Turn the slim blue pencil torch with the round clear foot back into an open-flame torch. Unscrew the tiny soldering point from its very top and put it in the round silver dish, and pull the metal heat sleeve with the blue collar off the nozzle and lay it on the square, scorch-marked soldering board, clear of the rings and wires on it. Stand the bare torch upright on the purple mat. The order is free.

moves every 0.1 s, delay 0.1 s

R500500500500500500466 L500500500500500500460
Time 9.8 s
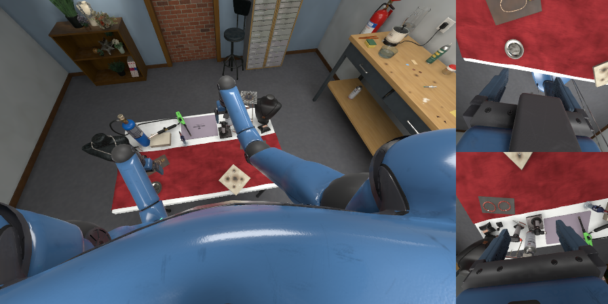C564 R500673383500600500401500485094e530630310 L404688311500600500599500515094e442653244

R498500499499501501500 L501496503502500499460
R496499499499504502500 L503490508504499499460
R492499498498507505500 L506481515508497498500
R487499497496511507500 L510471523512497496500
R484499497494513509500 L513464527514496494460
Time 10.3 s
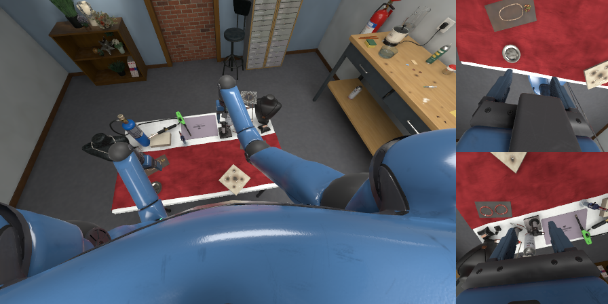C564 R498673382494600497400494493060e530629310 L406682316503600509598496517071e441653245

R483499497494514510500 L514461529515495493460
R483499497495515510500 L515459529516496493466
R482499497495515509500 L517457529516496492500
R482499497494515510500 L517456529516495492500
R482498497494515510500 L516456528516495492500
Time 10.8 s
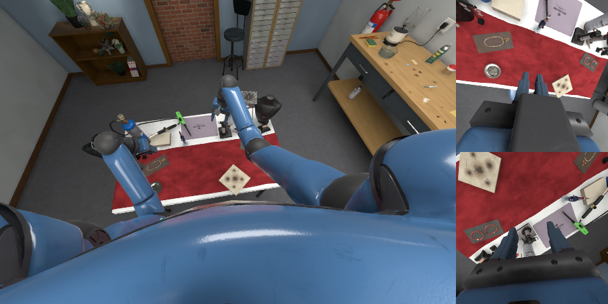C564 R488672381475596491405477522060e530628312 L415659332514591538595477522016e438652251

R482498497494515510500 L515457528515496493500
R482498497494514510500 L514460527514496493500
R483498498495515510500 L511467523513497494500
R483498498495515510500 L507477516509498496500
R482498497494515510500 L504487508505498498500
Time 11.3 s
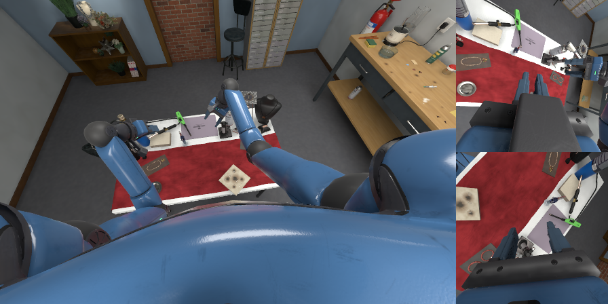C564 R478671379455589491422465551060e531630310 L423639346521576561589460520016e435650258

R482498498494515510500
R483498498495514510500
R483498498495514510500
R483498499494515510500
R483498499494515509500
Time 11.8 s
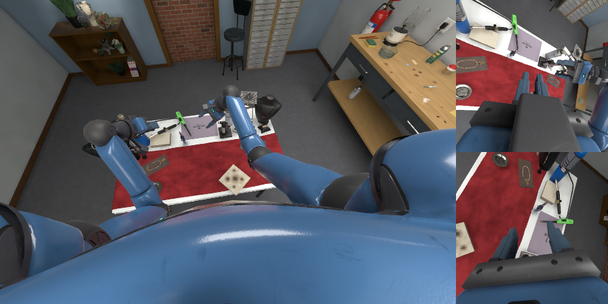C564 R468670379437577498447459574060e533634306 L423636347521574564589458520016e435650259

R483497499495515509500
R483498499495515510500
R483498499494515510500
R484497499494515510500
R484497499495514510500
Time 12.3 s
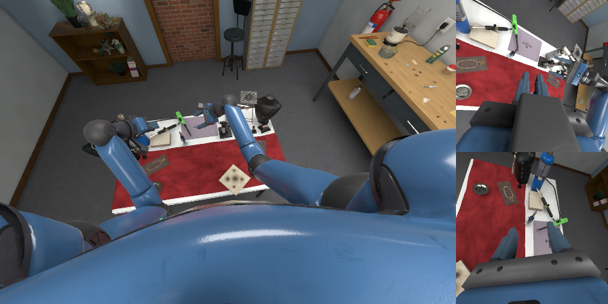C564 R458669378425565510479462590060e533638300 L423637347521574564589458520016e435650259

R484498499495514510500
R484497500495515510500
R485498500494515510500
R484498500494515510500
R485498500495515510500
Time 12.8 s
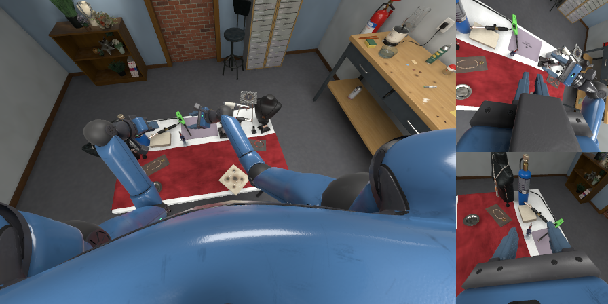C564 R450668378419552526512471595060e533642292 L423637347521574564589458520016e435650259

R485498499495515509500
R485498499494515509500
R485497500495515510500
R486498500495515510500
R487499500495514509500
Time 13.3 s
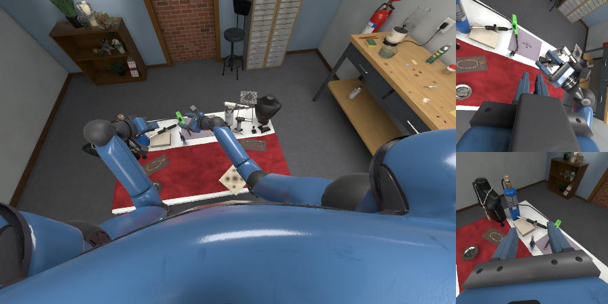C564 R441667378420541545543486589060e532645286 L423637347521574564589458520016e435650259

R487499500495514509500
R489499500495512507500
R493499500497508505500
R496499500499504503500
hold
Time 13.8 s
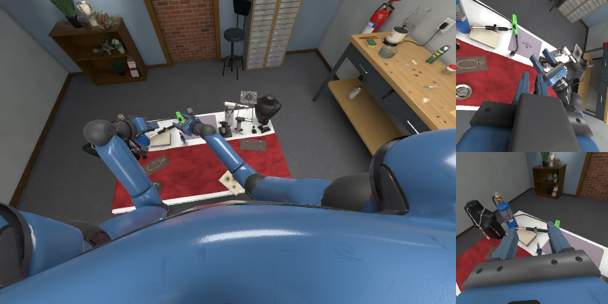C564 R435666379426534558562499579060e529645282 L423637347521574564589458520016e435650259

hold
hold
L500501500
R500504500e500505500 L500504500e500504500
R500509500e500510500 L500508500e500510501
R500513500e500515500 L500513500e500514501
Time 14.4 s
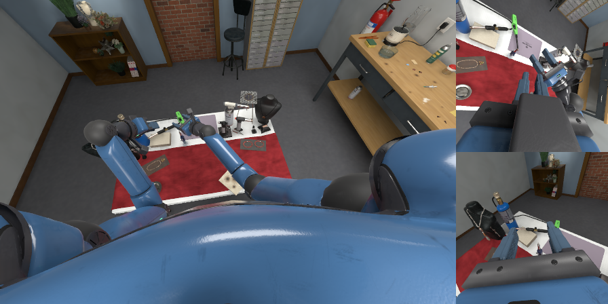C564 R435667379426534558562500579060e529645282 L423637347521574564589458520016e435650259

R500517500e500518500 L500517500e500518500
R500521500e500520500 L500521500e500520499
R500524500e500521500 L500524500e501521497
R500524499e500521500 L500524499e501521497
R501523499e500521500 L500523499e501521498
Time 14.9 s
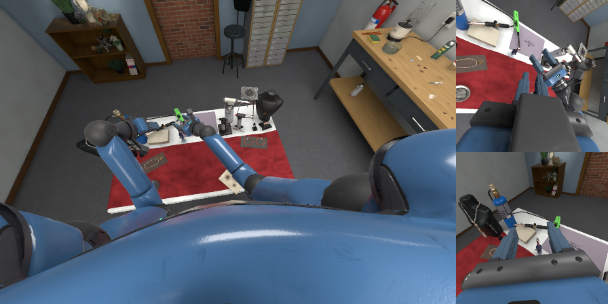C564 R435667379426534558562500579060e529645282 L423638347521574564589458520016e435650258

R501521500e500520500 L500520500e500520500
R500519500e500520500 L501519500e500520500
R500519500e500520500 L501520500e500520500
R500519500e500520500 L500519500e500520500
R500520500e500520500 L500519500e500520500
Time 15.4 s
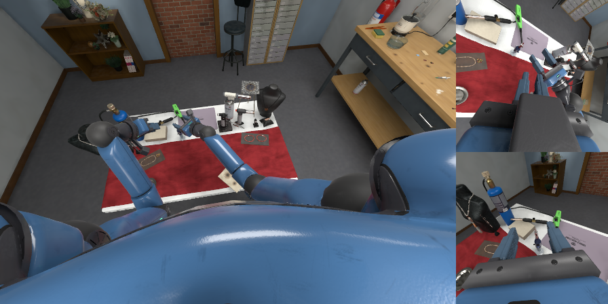C564 R435668379426534558562500579060e529645282 L423638347521574564589458520016e436650258

R500519500e500520500 L500519499e500520500
R500518500e500520500 L500519499e499520501
R500519500e500520500 L500520500e500520501
R500520500e500520500 L500519500e500520501
R500520499e500520500 L500520500e500520500
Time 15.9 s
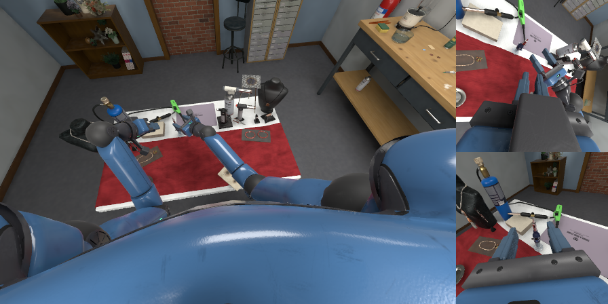C564 R435668379426534558562500579060e529645282 L423638347521574564589458520016e436650258

R500519499e500520500 L500519500e500520500
R500520500e500520500 L500520499e500520500
R500520500e500520500 L500520500e500520500
R500520500e500520500 L500520500e500520500
R500519500e500520500 L500519500e500520501
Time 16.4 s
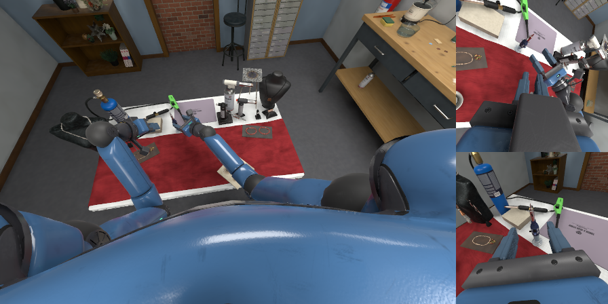C564 R435668379426534558562500579060e529645282 L423638347521574564589458520016e436650258

R500520500e500520500 L500519500e500520500
R500519500e500520500 L500520500e500520500
R500519500e500520500 L500519499e500520500
R500519500e500520500 L500519499e500520500
R501519500e500520500 L500519500e500520501
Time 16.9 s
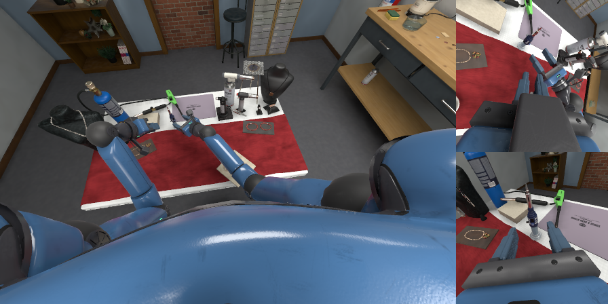C564 R435668379426534558562500579060e529645282 L423638347521574564589458520016e436650258

R501518499e500521500 L501518500e499520502
R500515499e500521500 L501514500e498519504
R500510500e500515500 L500510500e498514504
R500505500e500507500 L500506500e499507501
hold
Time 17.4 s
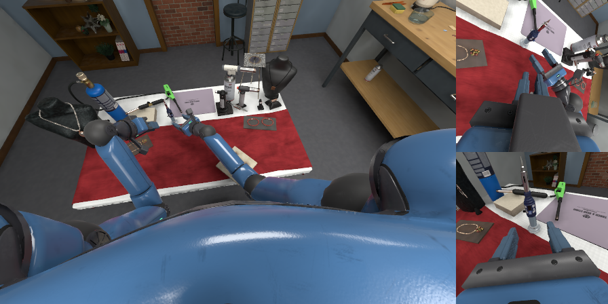C564 R435666378426534558562500579060e529645282 L423636347521574564589458520016e435650259

hold
R495503504 L500500500504517514500
R489506509 L500500500509533528500
R483509514 L500500500510537532500
R478511518 L500501500510537532500
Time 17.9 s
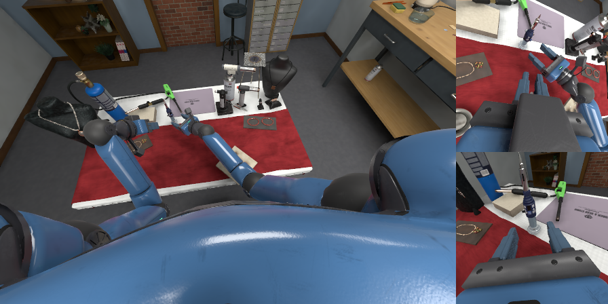C564 R433667381426534558562500579060e527644285 L423636348521574564597477495016e435650259

R477511519 L500500500510538532500
R479510517 L500500500510538533500
R485507512 L500500500510537533500
R491504507 L500500499510538532500
R496502503 L500500499510538532500
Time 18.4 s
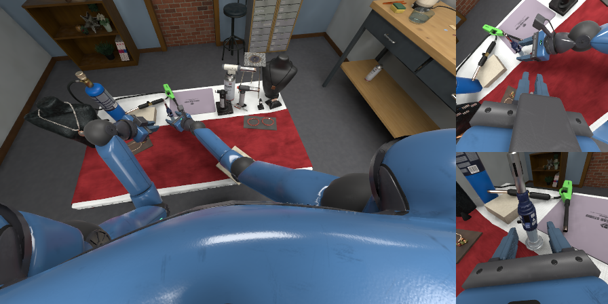C564 R422673390426534558562500579060e516633296 L423637347520574564564539434016e435650259

L500500500510535530500
L501500500506522519500
hold
hold
hold
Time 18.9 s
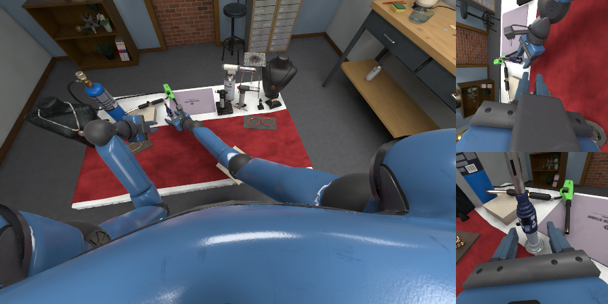C564 R421673391426534558562500579060e514632298 L423637347521574563505564423016e435650259

R500500500500500500460 L500499500505516514500
R500500500500500500460 L500499500509532528500
R500500500500500500460 L500500500510537532500
L500500500510538532500
L500500499510538532500
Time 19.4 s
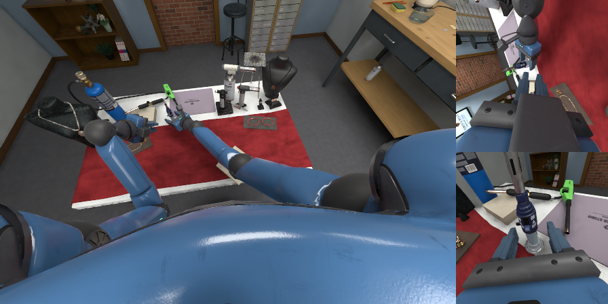C564 R421674391426534558562500579060e514632298 L423636348521574564456565438016e435650259

R500500500500500500460 L500500499509535530500
R500500500500500500467 L500500500506521519500
L500500500502507506500
hold
L500500500500500500500
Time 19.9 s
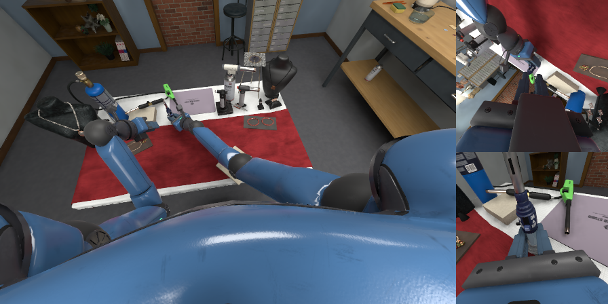C564 R420674391426534558562500579021e514631298 L423637347521574564412543479016e435650259

hold
hold
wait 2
R500495499 L498498504
R501490499 L496496508
R502484497503499500500 L494493512501499499500
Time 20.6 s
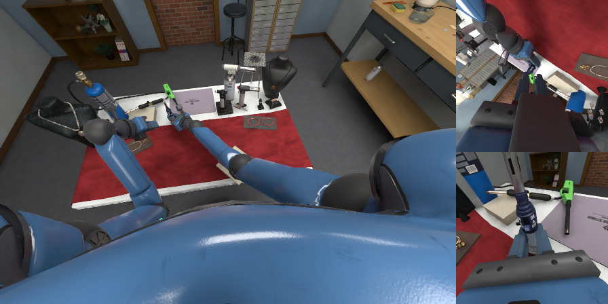C564 R421672391426534558562500579020e514632298 L423636349521574564412543479016e435649260

R504480495506497499500 L493492515500499499500
R506481492510495497500 L493493514499499499500
R506486491513494496500 L495496509
R505493492515495495500 L498498504
R504497494516495494500
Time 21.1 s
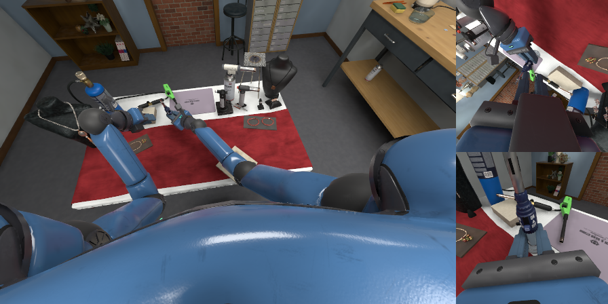C564 R423664387424528558555483582020e519637293 L419633355521574563413544477016e431647267

R503499495516495493500
R503501497515495493500
R502502497515495493500
R502501497516496493500
R501500497515496492500
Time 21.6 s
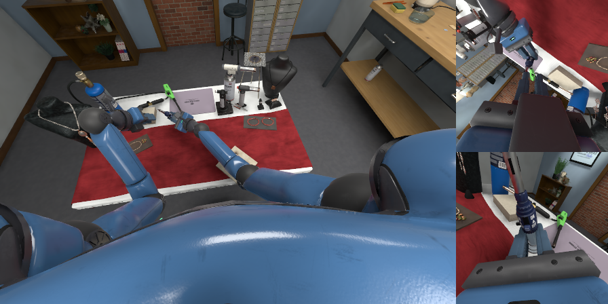C564 R425664385422522558543452576020e521639290 L419633355521574564413544477016e431647267

R501500497513496493500
R501500498510497495500
R501500499507498497500
R500500500503499498500
R500500500501500499500
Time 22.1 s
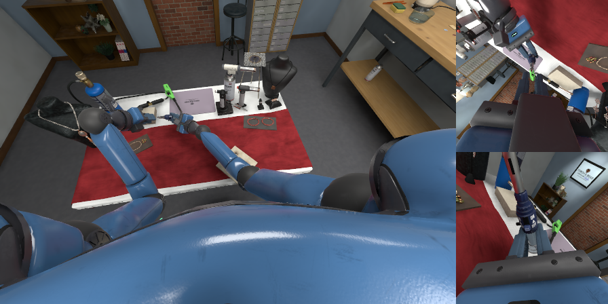C564 R425665384420518558534434567020e522640289 L419633355521574564413544477016e431647267

hold
hold
L500503503
L500506507
L501511512499501499500
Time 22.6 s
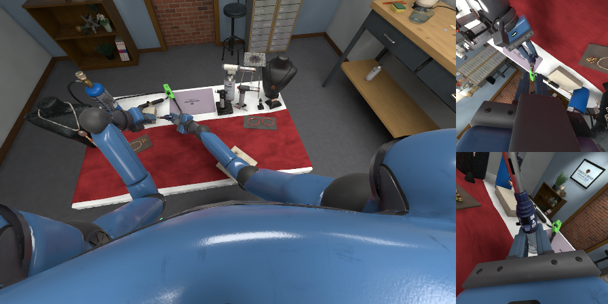C564 R425665384421518558533433567020e522640289 L419634356521574563413544477016e431647267

L502514515
L503514514499500499500
L503513511499500499500
L503509508
L502505504
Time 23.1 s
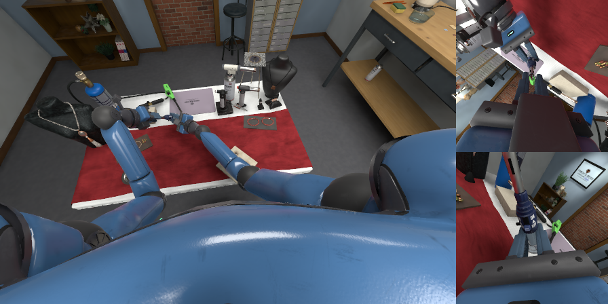C564 R425665384421518558533434567020e522640289 L421641363523575562414545477016e432646269

L501502502
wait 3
L500500499500500500484
hold
hold
L500499500
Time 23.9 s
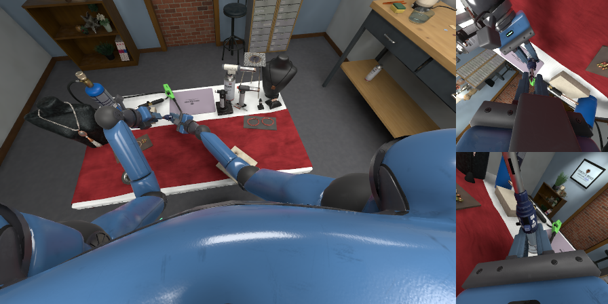C564 R425665384421518558533433567020e522640289 L421642364523575562414545477016e432646269

hold
hold
hold
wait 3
L500500500495483486500
L500500500490465472500
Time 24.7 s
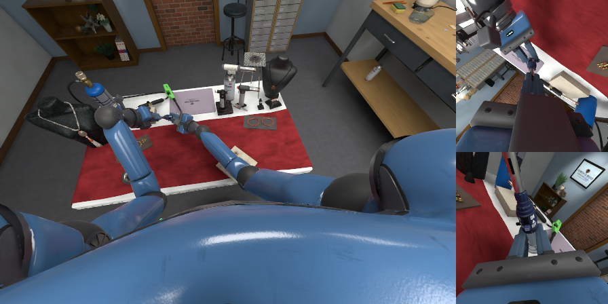C564 R425665384421518558534434567020e522640289 L421642364523575562416548473004e432646269

L500499499488460467500
L500499499488460466500
L500499500488459466500
L500499500488459466500
L500499500488459467500
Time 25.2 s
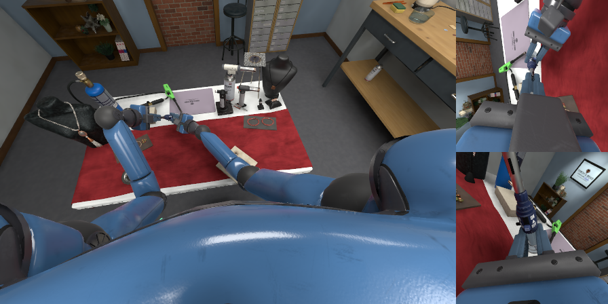C564 R425665384421518558533434567020e522640289 L421642364523575562499564423005e432646269

L500499499488459467500
L500499499488459466500
R501500499 L500499500488459466500
L500499500488459466500
L500499500488459466500
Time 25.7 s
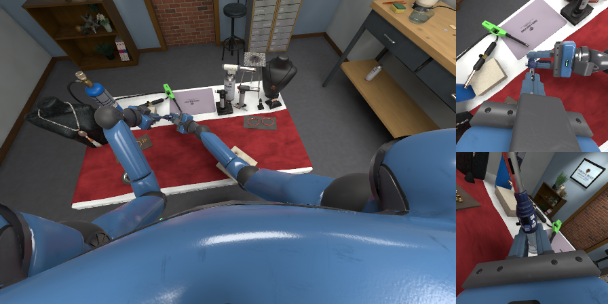C564 R425665384421519558534434567020e522640289 L421642364523575562583518448005e432646269

L499499499489459466500
L499498499489459467500
L500498499488459467500
L500498500488460466500
L499499500488460466500
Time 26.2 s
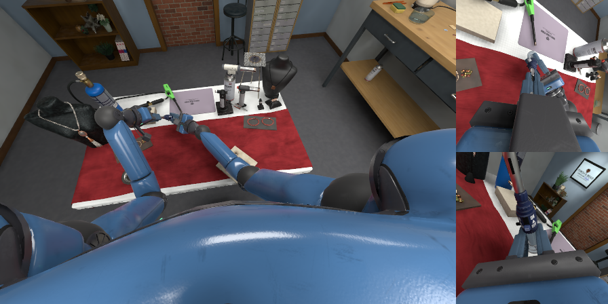C564 R425664384421519558534434567020e522640289 L421642364523575562586454524005e432646269

L499499500488459467500
L499498499488458467500
L500498499488459466500
L500499499488459466500
L499499499488459467500
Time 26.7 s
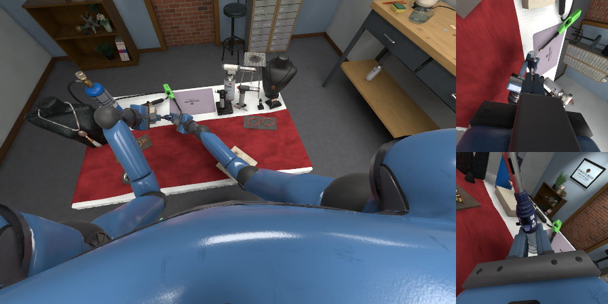C564 R425665384421519558533434567020e522640289 L421642364524575562503436577005e432646269

L499499499488459467500
L499498499488459467500
L499498499488459467500
L499498499488459466500
L500499499488459466500
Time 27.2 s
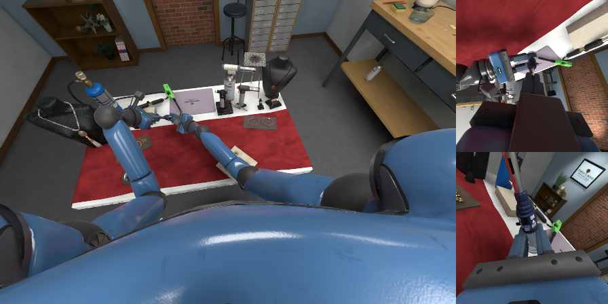C564 R425665384421519558533434567020e522640289 L421642364523575562418481554005e432646269

L500499499489462469500
L500499499493476481500
hold
hold
hold
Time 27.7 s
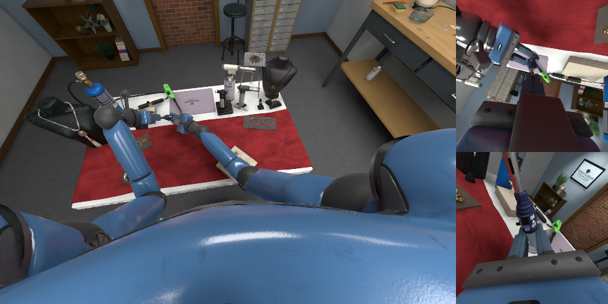C564 R425665384421519558533433567020e522640289 L421642364523575562403520512005e432646269

L499498499500500500510
hold
hold
hold
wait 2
L501501500503509508500
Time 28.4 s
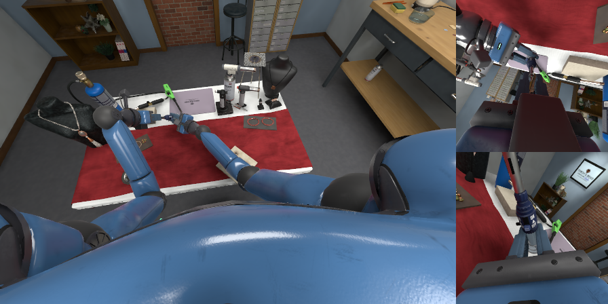C564 R425665384421519558533433567020e522640289 L421642364523575562403520512015e432646269

L501501500508526522500
L500500500511537531500
L500499500512540533500
L500500500512541534500
L500500500512541534500
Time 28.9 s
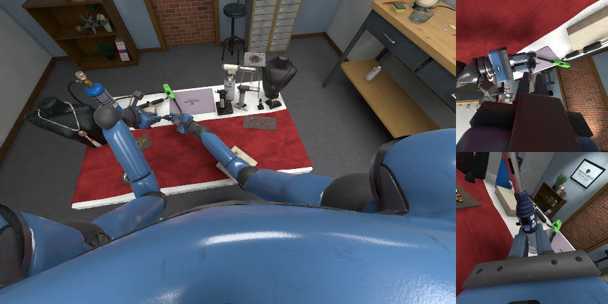C564 R425665384421518558533433567020e522640289 L421642364523575562428471562015e432646269

L500500499512541534500
L500500499512541534500
L501500500512540533500
L501500500512540533500
L500500500512541534500
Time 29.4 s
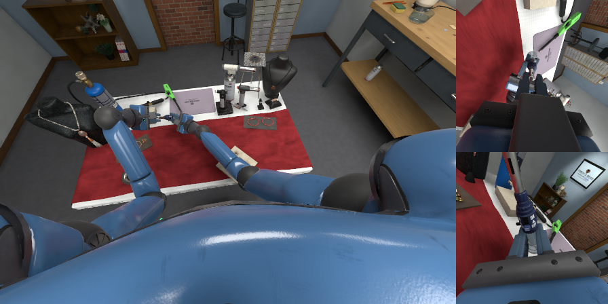C564 R425665384421518558533433567020e522640289 L421642364523575562519434572015e432646269

L500499500512541534500
L500499500512540534500
L500500500512541534500
L500500500512541534500
L500500500512541534500
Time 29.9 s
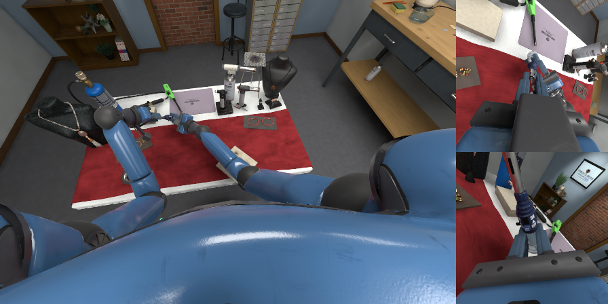C564 R425665384421518558533433567020e522640289 L421642364523575562592463511015e432646269

L500500500512541534500
L500499500512540534500
L500499500512540534500
L501500499512541534500
L501500499512541534500
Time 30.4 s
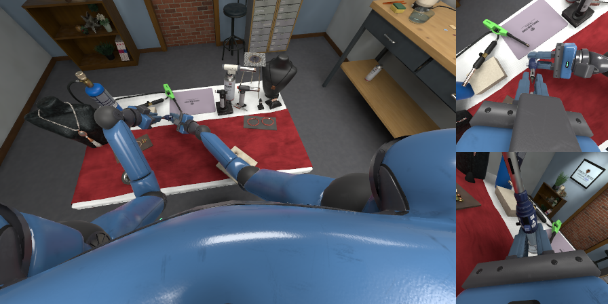C564 R425665384421518558533433567020e522640289 L421642364523575562573529438015e432646269

L500500500512541534500
L500500500512541533500
L500500500512541533500
L500500500512540534500
L500499500513540534500
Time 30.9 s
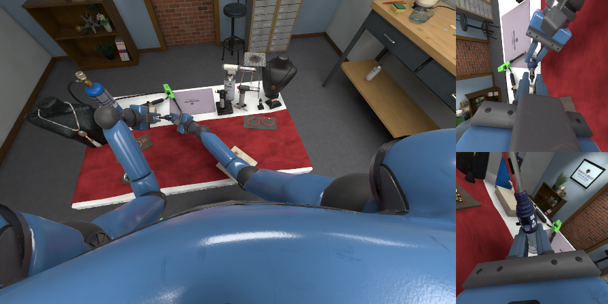C564 R425665384421518558533433567020e522640289 L421642364523575562482566427015e432646269

L500499500512541534500
L500500500512541534500
L500500500509532526500
L500500500505515512500
hold
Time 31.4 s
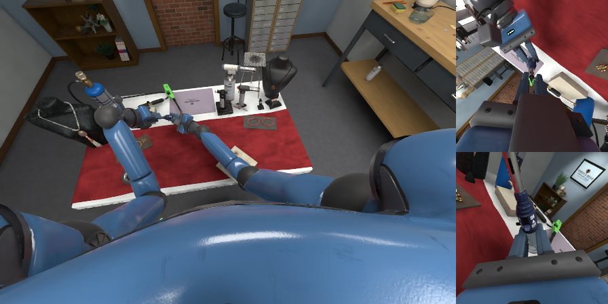C564 R425665384421518558533434567020e522640289 L421642364523575562414546477015e432646269

L500500499500500500500
L500499499500500500485
hold
hold
hold
hold
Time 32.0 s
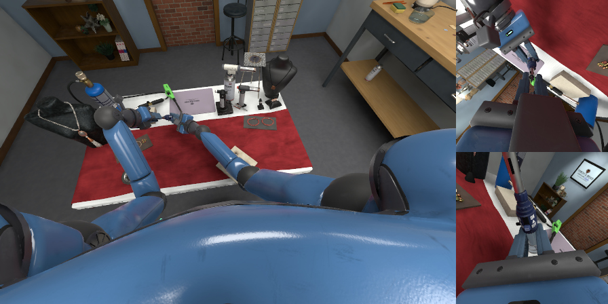C564 R425665384421518558533433567020e522640289 L421642364523575562414545478011e432646269

L500500500
hold
hold
L500500500497490492500
L500500500492474479500
L500499500489463470500
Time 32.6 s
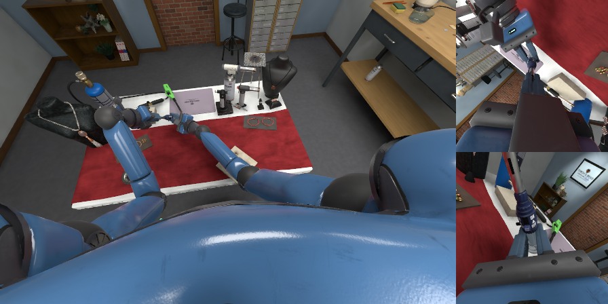C564 R425665384421519558533433567020e522640289 L421642364523575562422552466005e432646269

L501499499488460467500
L501499499488459466500
L500500500488459466500
L500499500488459466500
L500499500488459466500
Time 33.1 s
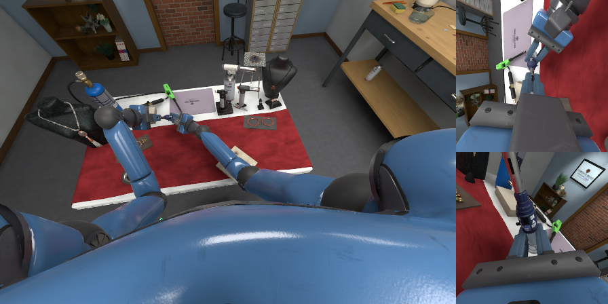C564 R425665384421519558534434567020e522640289 L421642364523575562508562422005e432646269

L500499500488459466500
L500499500488459466500
L500499500489459466500
L500499500489459466500
L500498500488460466500
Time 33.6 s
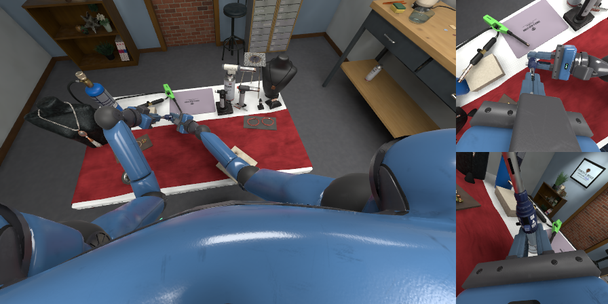C564 R425665384421519558534434567020e522640289 L421642364523575562588511454005e432646269

L500498500488460466500
L500498500488459467500
L499499499488459467500
L499498499489459466500
L499498499489459466500
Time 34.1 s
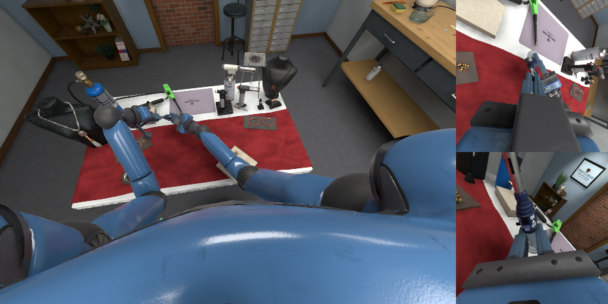C564 R425665384421519558534434567020e522640289 L421642364523575562580449531005e432646269

L499498499488459467500
L499498499488459467500
L500499500488459466500
L501500500488459466500
L500500499491468474500
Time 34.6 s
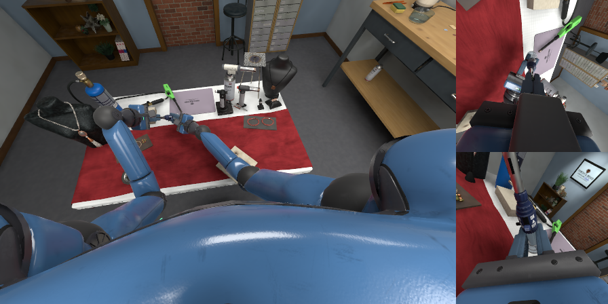C564 R425665384421519558533433567020e522640289 L421642364523575562493438578005e432646269

L500500499496485488500
hold
hold
L499495496
L497491492500503502500
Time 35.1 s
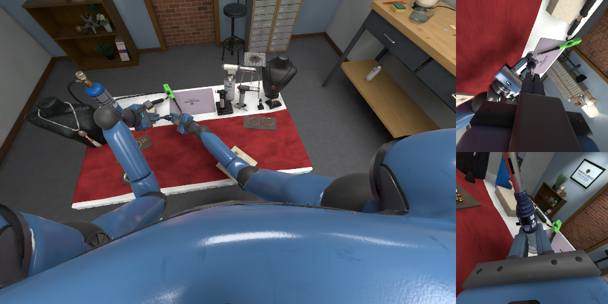C564 R425665384421518558533433567020e522640289 L421641363523575562466446577005e432646268

L498493494505518514500
L500497498510533527500
L500499500511539533500
L500500499511537531500
L497501495506524520500
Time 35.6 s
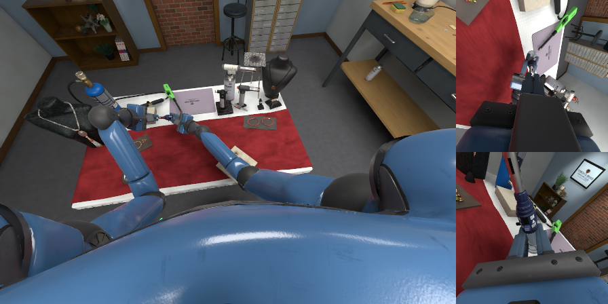C564 R425665384421518558533433567020e522640289 L420639361523575562529434569005e431646269

R501499498498499501500 L494503489500510509500
R502499495495499502500 L488508479496505507500
R503499492492498502500 L482515469494506509500
R505498488488497503500 L478520464492507511500
R507498486485497504500 L477524462491508512500
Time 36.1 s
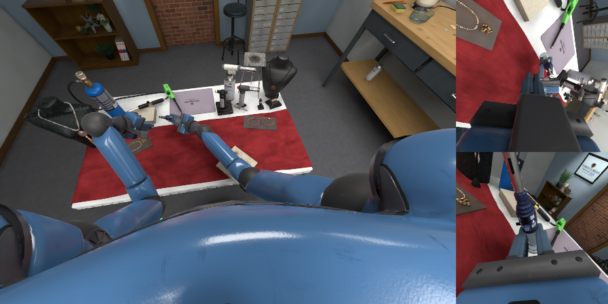C564 R426664381419522554533441574020e524641288 L414644350519581555556445562005e431647265

R508498486484497504500 L476526461491508512500
R508497487483497503500 L476526461491507512500
R508498487483498502500 L476526462490507513500
R507498486483499502500 L476525463490508513500
R507499485483499501500 L476524462490508512500
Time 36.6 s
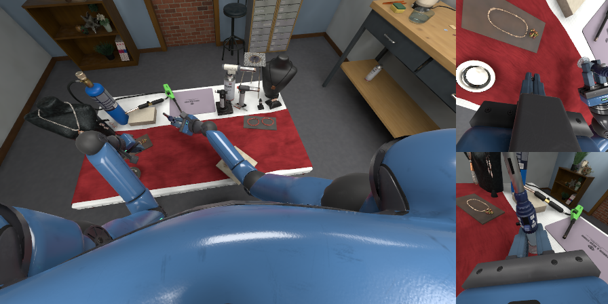C564 R430663374415532542533470589020e528644285 L400658330505592538575471559005e434651255

R508499484483499501500 L475522461490507511500
R508499484484499501500 L476520461490507511500
R507500485486500500500 L478517464490507510500
R505500488489500500500 L483512473492505508500
R503500492492500500500 L489508483495503505500
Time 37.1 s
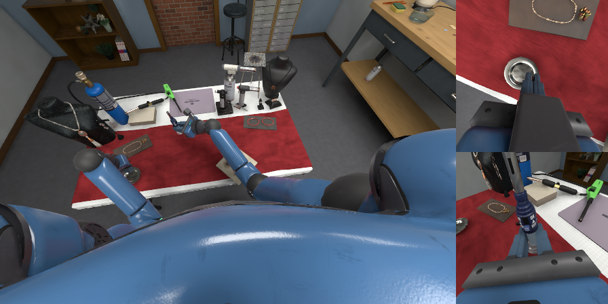C564 R434663365414541530532498595020e531646283 L387670309491597521586497551005e438652245

R502500496 L494504492498501503500
hold
L500499500
hold
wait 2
L500503500
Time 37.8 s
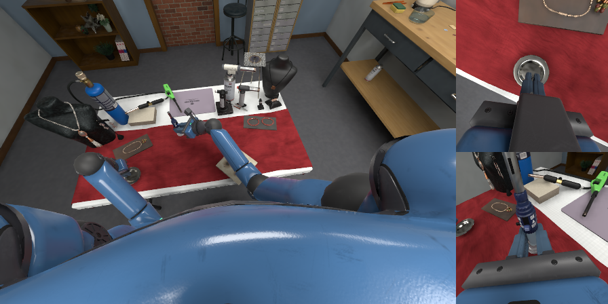C564 R435664364414543528532503595020e532646282 L385671306487597519587502549005e440653243

L500506499
L501509499
L501512499
L500512499
L500510500
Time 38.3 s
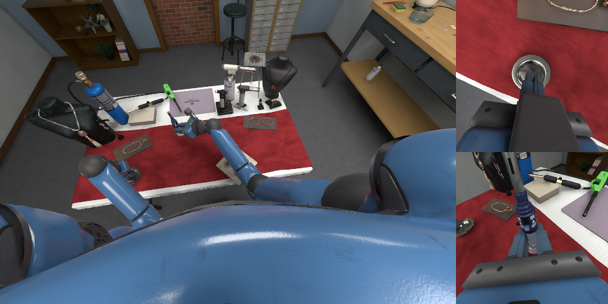C564 R435663364414543528532502595020e532646282 L385676306487597519587502549005e441653242

L500507500
L500504500500500500510
L500502500500500500509
hold
hold
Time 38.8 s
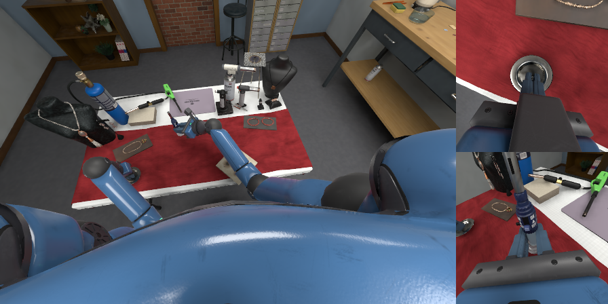C564 R435663364414543528532502595020e532646282 L385679306487597519587502549005e442653241

hold
hold
hold
hold
R501500498497500500500 L500493500
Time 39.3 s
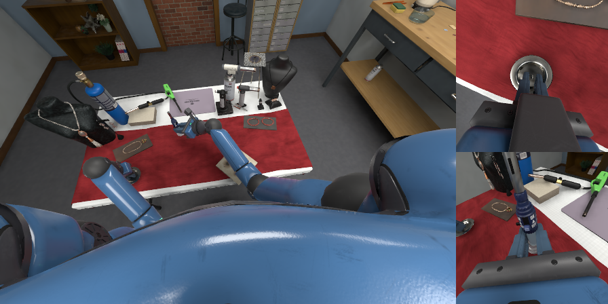C564 R435663364414543528532502595020e532646282 L385679306487597519587502549014e442653241

R502500495494499501500 L502486501501501500500
R504499491491499502500 L508479507503503500500
R506499488487499502500 L516474514506504500516
R507499486485499502500 L526474522510506500500
R507499485484499502500 L534477529513509500500
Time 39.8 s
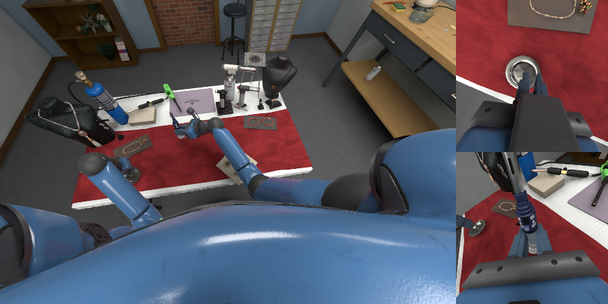C564 R437663359413545519531519593020e533646282 L390669310488596526589499545014e441653242

R507500485483498502500 L538478533514511500500
R507500485483498502500 L539478534515511500500
R507499486484499503500 L539478535516510500500
R507499486484499503500 L540478534516510500500
R506498486484498502500 L540477534516511500500
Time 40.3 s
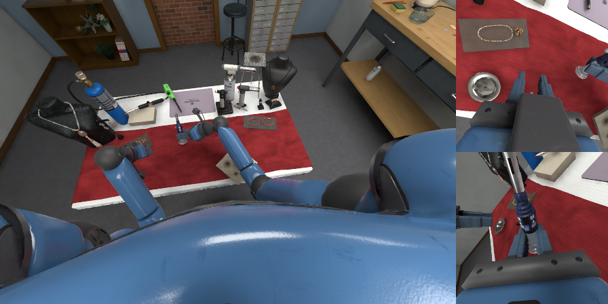C564 R441663351410544503527549583020e535647281 L411656328495585553596490525030e444653240

R506498487486498502500 L540477534515511500500
R505499490490499502500 L540477534515511500500
R503500493493500501500 L539477534516511499500
R501499497496500500500 L538478532515510499500
L535479528514509500500
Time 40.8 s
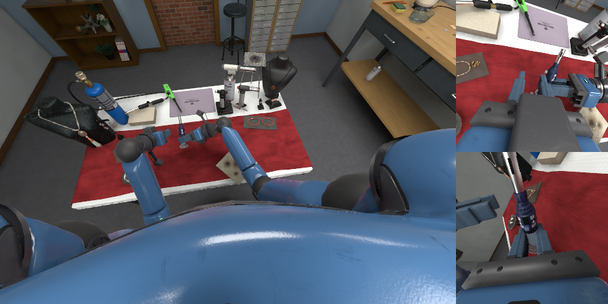C564 R443663345409540493524566571020e536647281 L433644347509566574599485501030e444653241

L527484521511507500500
L517490514507505500500
L508495508504503500500
hold
hold
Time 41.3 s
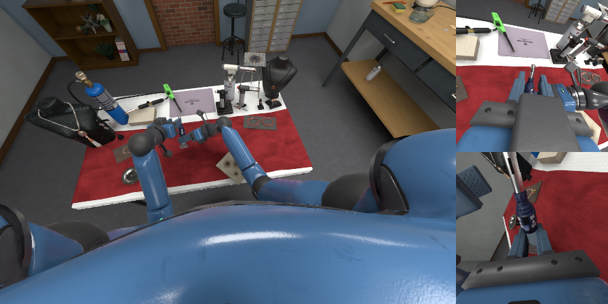C564 R443663345409541492524566571020e536647281 L444638355516555582598486490030e444653243

L500500499
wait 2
L501502503
L502504507
L502507511501499500500
L503508514
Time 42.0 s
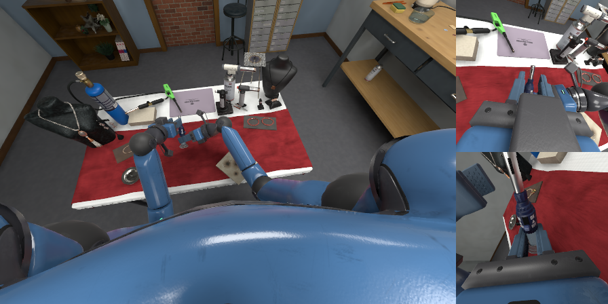C564 R443663346409541493524566571020e536647281 L445639356516555582598486490030e444653244

L503509514
L502508512
L502505509501500499500
L501503505
L500501502500500500500
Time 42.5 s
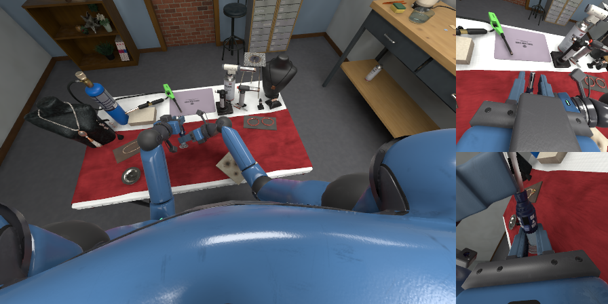C564 R443663345409541492524566571020e536647281 L446643363516554583598485490030e444653246

hold
hold
L500500500500500500470
hold
hold
hold
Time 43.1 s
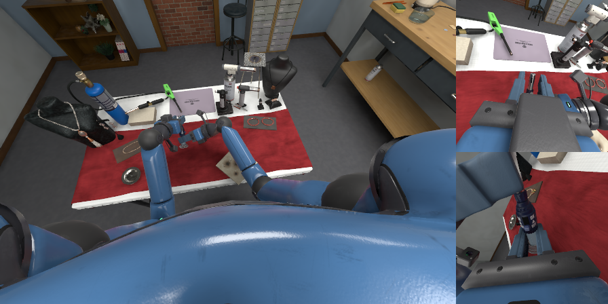C564 R443663345409541492524566571020e536647281 L446644364516554583598485490024e444652247

hold
hold
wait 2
L500497501
L500494504
L500490509
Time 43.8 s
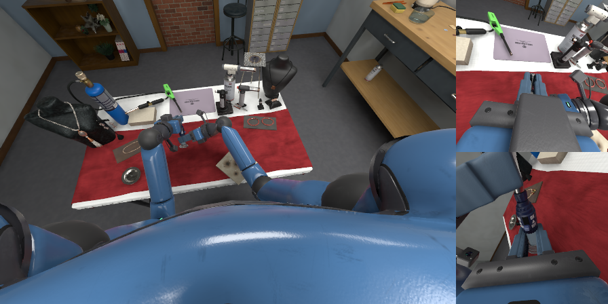C564 R443662346409540493524566571020e536647281 L446643364516554582598485490010e444652247

L499486513
L498482516
L498480517
L499484514
L500487512
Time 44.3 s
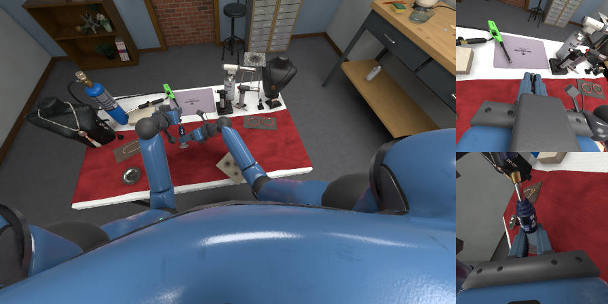C564 R443663345409541493524566571020e536647281 L446636371516554583598485490010e443651256

L500490509
L500493505
L500496502
hold
hold
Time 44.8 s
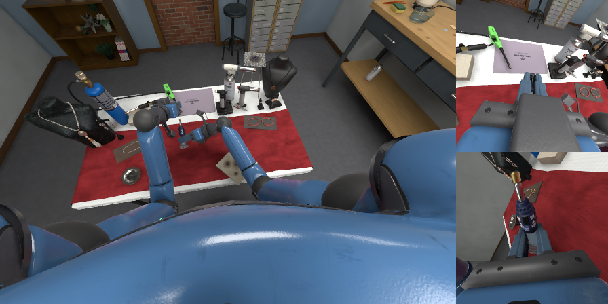C564 R443663345409541492524566571020e536647281 L446632375516554583598485490010e443649263

hold
R502501508503501500500 L503502492498502501500
R504503519505503499500 L508503482496504503500
R506504532509506498500 L515505470494507505500
R507503544513509498500 L521508460492511507500
R506501550514510497500 L525512455490512508500
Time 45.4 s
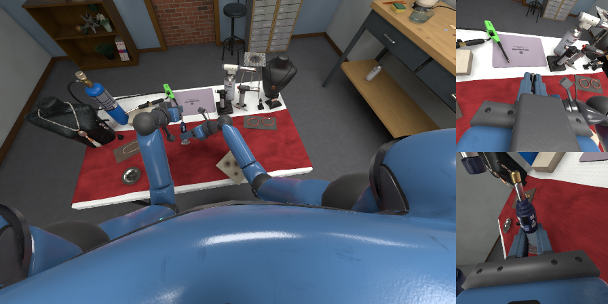C564 R445664354409542500528560575020e536646283 L449634367518559579598489485010e443650259

R504498552515511497500 L527515454488513508500
R500496551515512497500 L529518455488513508500
R497495549515512496500 L530521457489513508500
R496495547515511496500 L531524458489513508500
R495497545515511496500 L532525458488513509500
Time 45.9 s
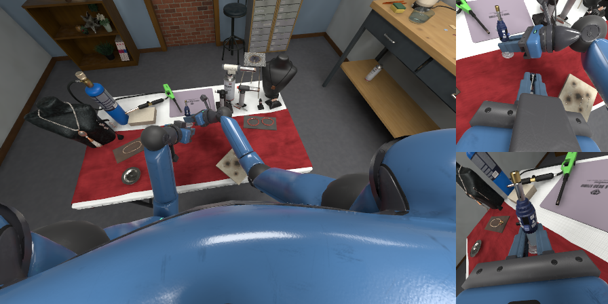C564 R446663381415543530547536581020e532642293 L464642342524576560593499463010e446652248

R495501543515512496500 L532525459488513509500
R495504541515512496500 L531525460488512508500
R496507538514511497500 L530524461489512508500
R496508534513510497500 L528521464490511507500
R497507525510508497500 L521515473492508505500
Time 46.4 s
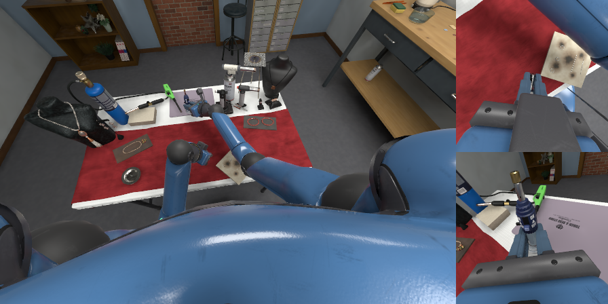C564 R444665405427537558565510575020e525634302 L481656319521591537581504442010e446653239

R499505516506506498500 L513510483494506503500
R500503507503503499500 L506505491
hold
hold
hold
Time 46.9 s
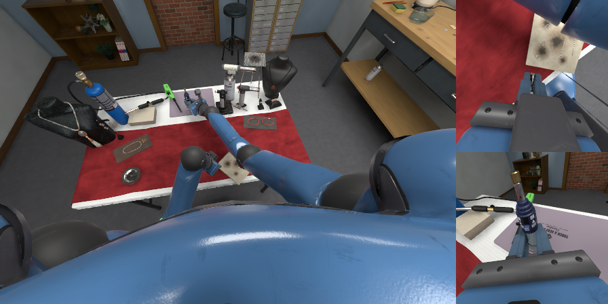C564 R443667413434533568571500570020e521630306 L487661311519594527576503435010e446653238

hold
R500503500
R501507501
R501509501
R501510501
R500508501
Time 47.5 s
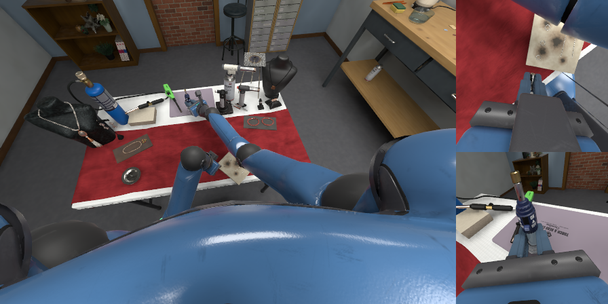C564 R444670413434533568571500570020e521629307 L487661311519594527576503435010e446653238

R500505500500500500525
hold
R500500500
hold
hold
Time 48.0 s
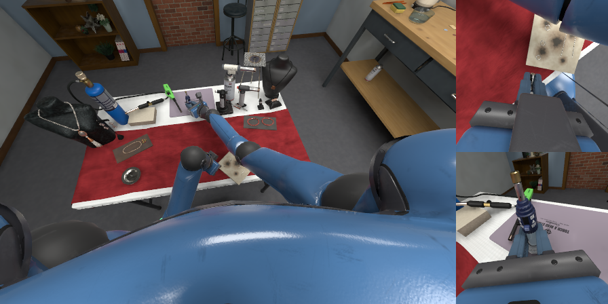C564 R444672413434533567571500570020e520627308 L487661311519594527576503435010e446653238

hold
hold
hold
R502498497
R505497494
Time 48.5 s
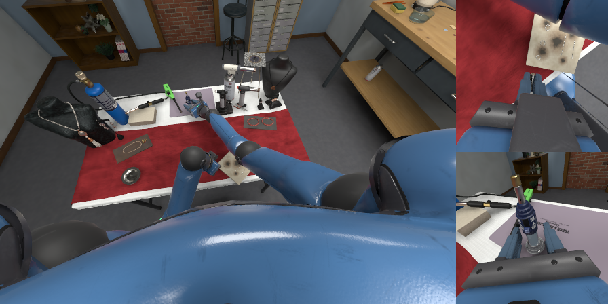C564 R444672414434533567571500570045e520627308 L487661311519594527576503435010e446653238

R510495490
R514492487
R518491482
R522490478
R526491475
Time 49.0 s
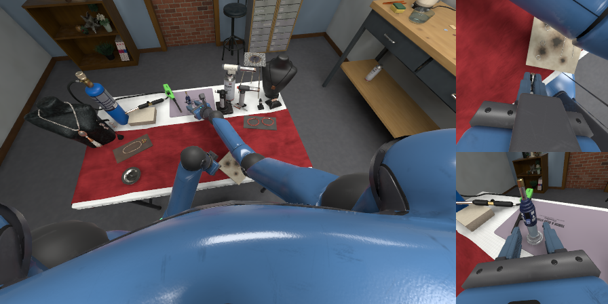C564 R450669407434533567571500570045e527637299 L487661311519594527576503435010e446653238

R529492474500500499500 L502500500
R533496473 L507502503499500500500
R537499474501500499500 L515506506497500500500
R540501478501500498500 L526510511495500500500
R543502484 L535514515493500501500
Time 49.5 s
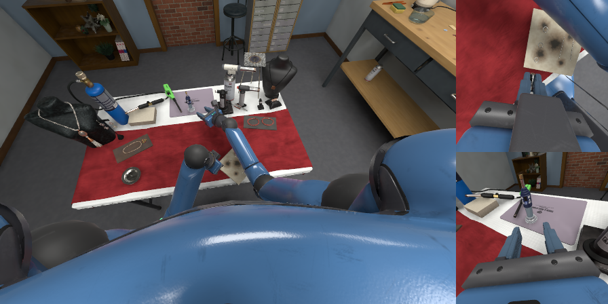C564 R467666393435534568572499570045e540648280 L490663312519595525576502435010e447653241

R546502491 L539516517493500503500
R547502497500499502500 L537516516494501505500
R545502501 L528512512496501505500
R541501502500500502500 L518508508498501503500
R530500502 L508504504499500502500
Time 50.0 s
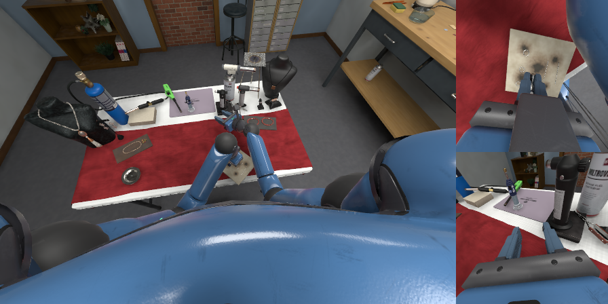C564 R492667388434534567571499570045e548651270 L509671320512598513575499434010e459650255

R519500502
R509500502
hold
R500500500
hold
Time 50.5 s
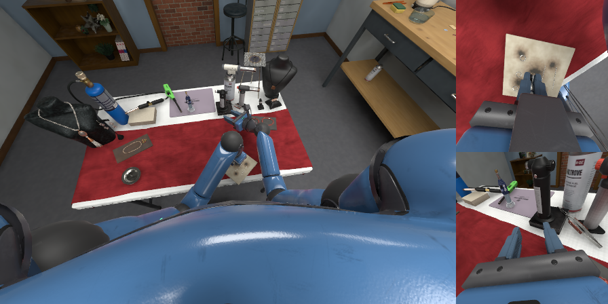C564 R502668388434533567571500570045e550652269 L511672321511599512575500434010e461649257

hold
L500502500
L500504500
L501507500
L501508500
L500508500
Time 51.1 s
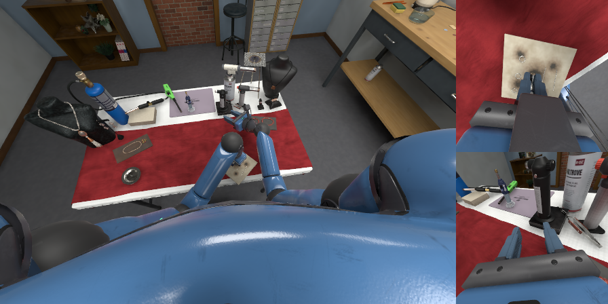C564 R502668388434533567571500570045e550652269 L511674321511599512575500434010e461650257

L500507500
L500505500
L500503500500501500510
hold
hold
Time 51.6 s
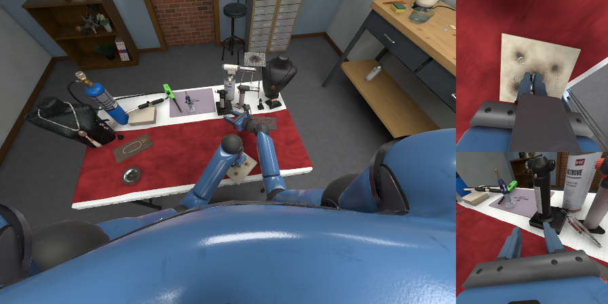C564 R502668388434533567571500570045e550652269 L511677321511599512574500433010e460650256

hold
hold
hold
L500495500
L500490500500499499530
L502482503502499498500
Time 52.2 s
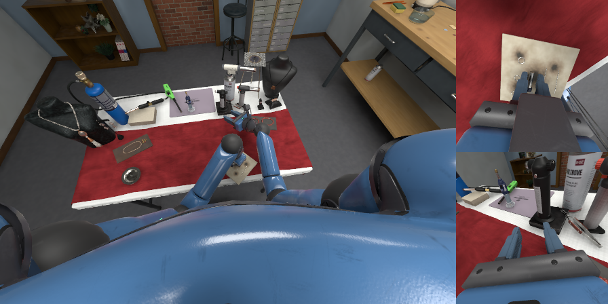C564 R502668388434533567571500570045e550652269 L511676321511599512575500433020e460650256

L505475506503500498500
L508471509504500497500
L509472511505500496500
L507478510505500496500
L504485506504500498500
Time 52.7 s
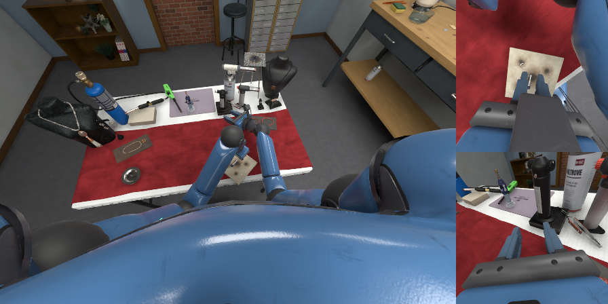C564 R502668388434533567571500570045e550652269 L515662326517597519575500434020e463648260

L502492503502500499500
hold
hold
hold
hold
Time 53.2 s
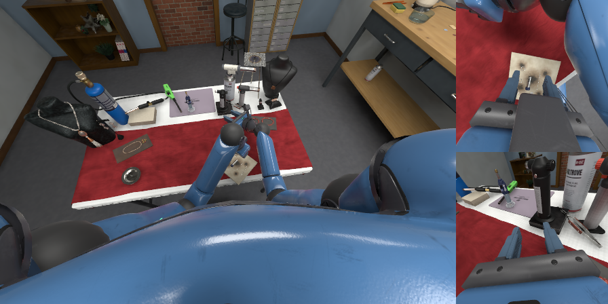C564 R502668388434533567571500570045e550652269 L516659327518596522575501434050e464648262

hold
hold
hold
hold
hold
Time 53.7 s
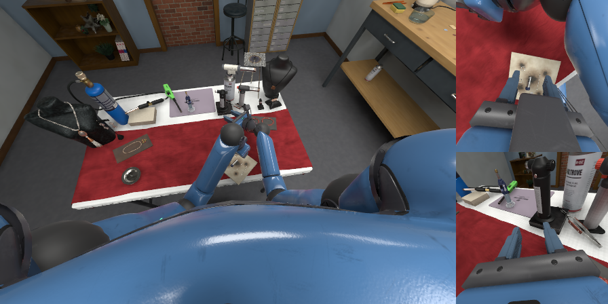C564 R502668388434533567571500570045e550652269 L516659327518596522575501434050e464648262

done
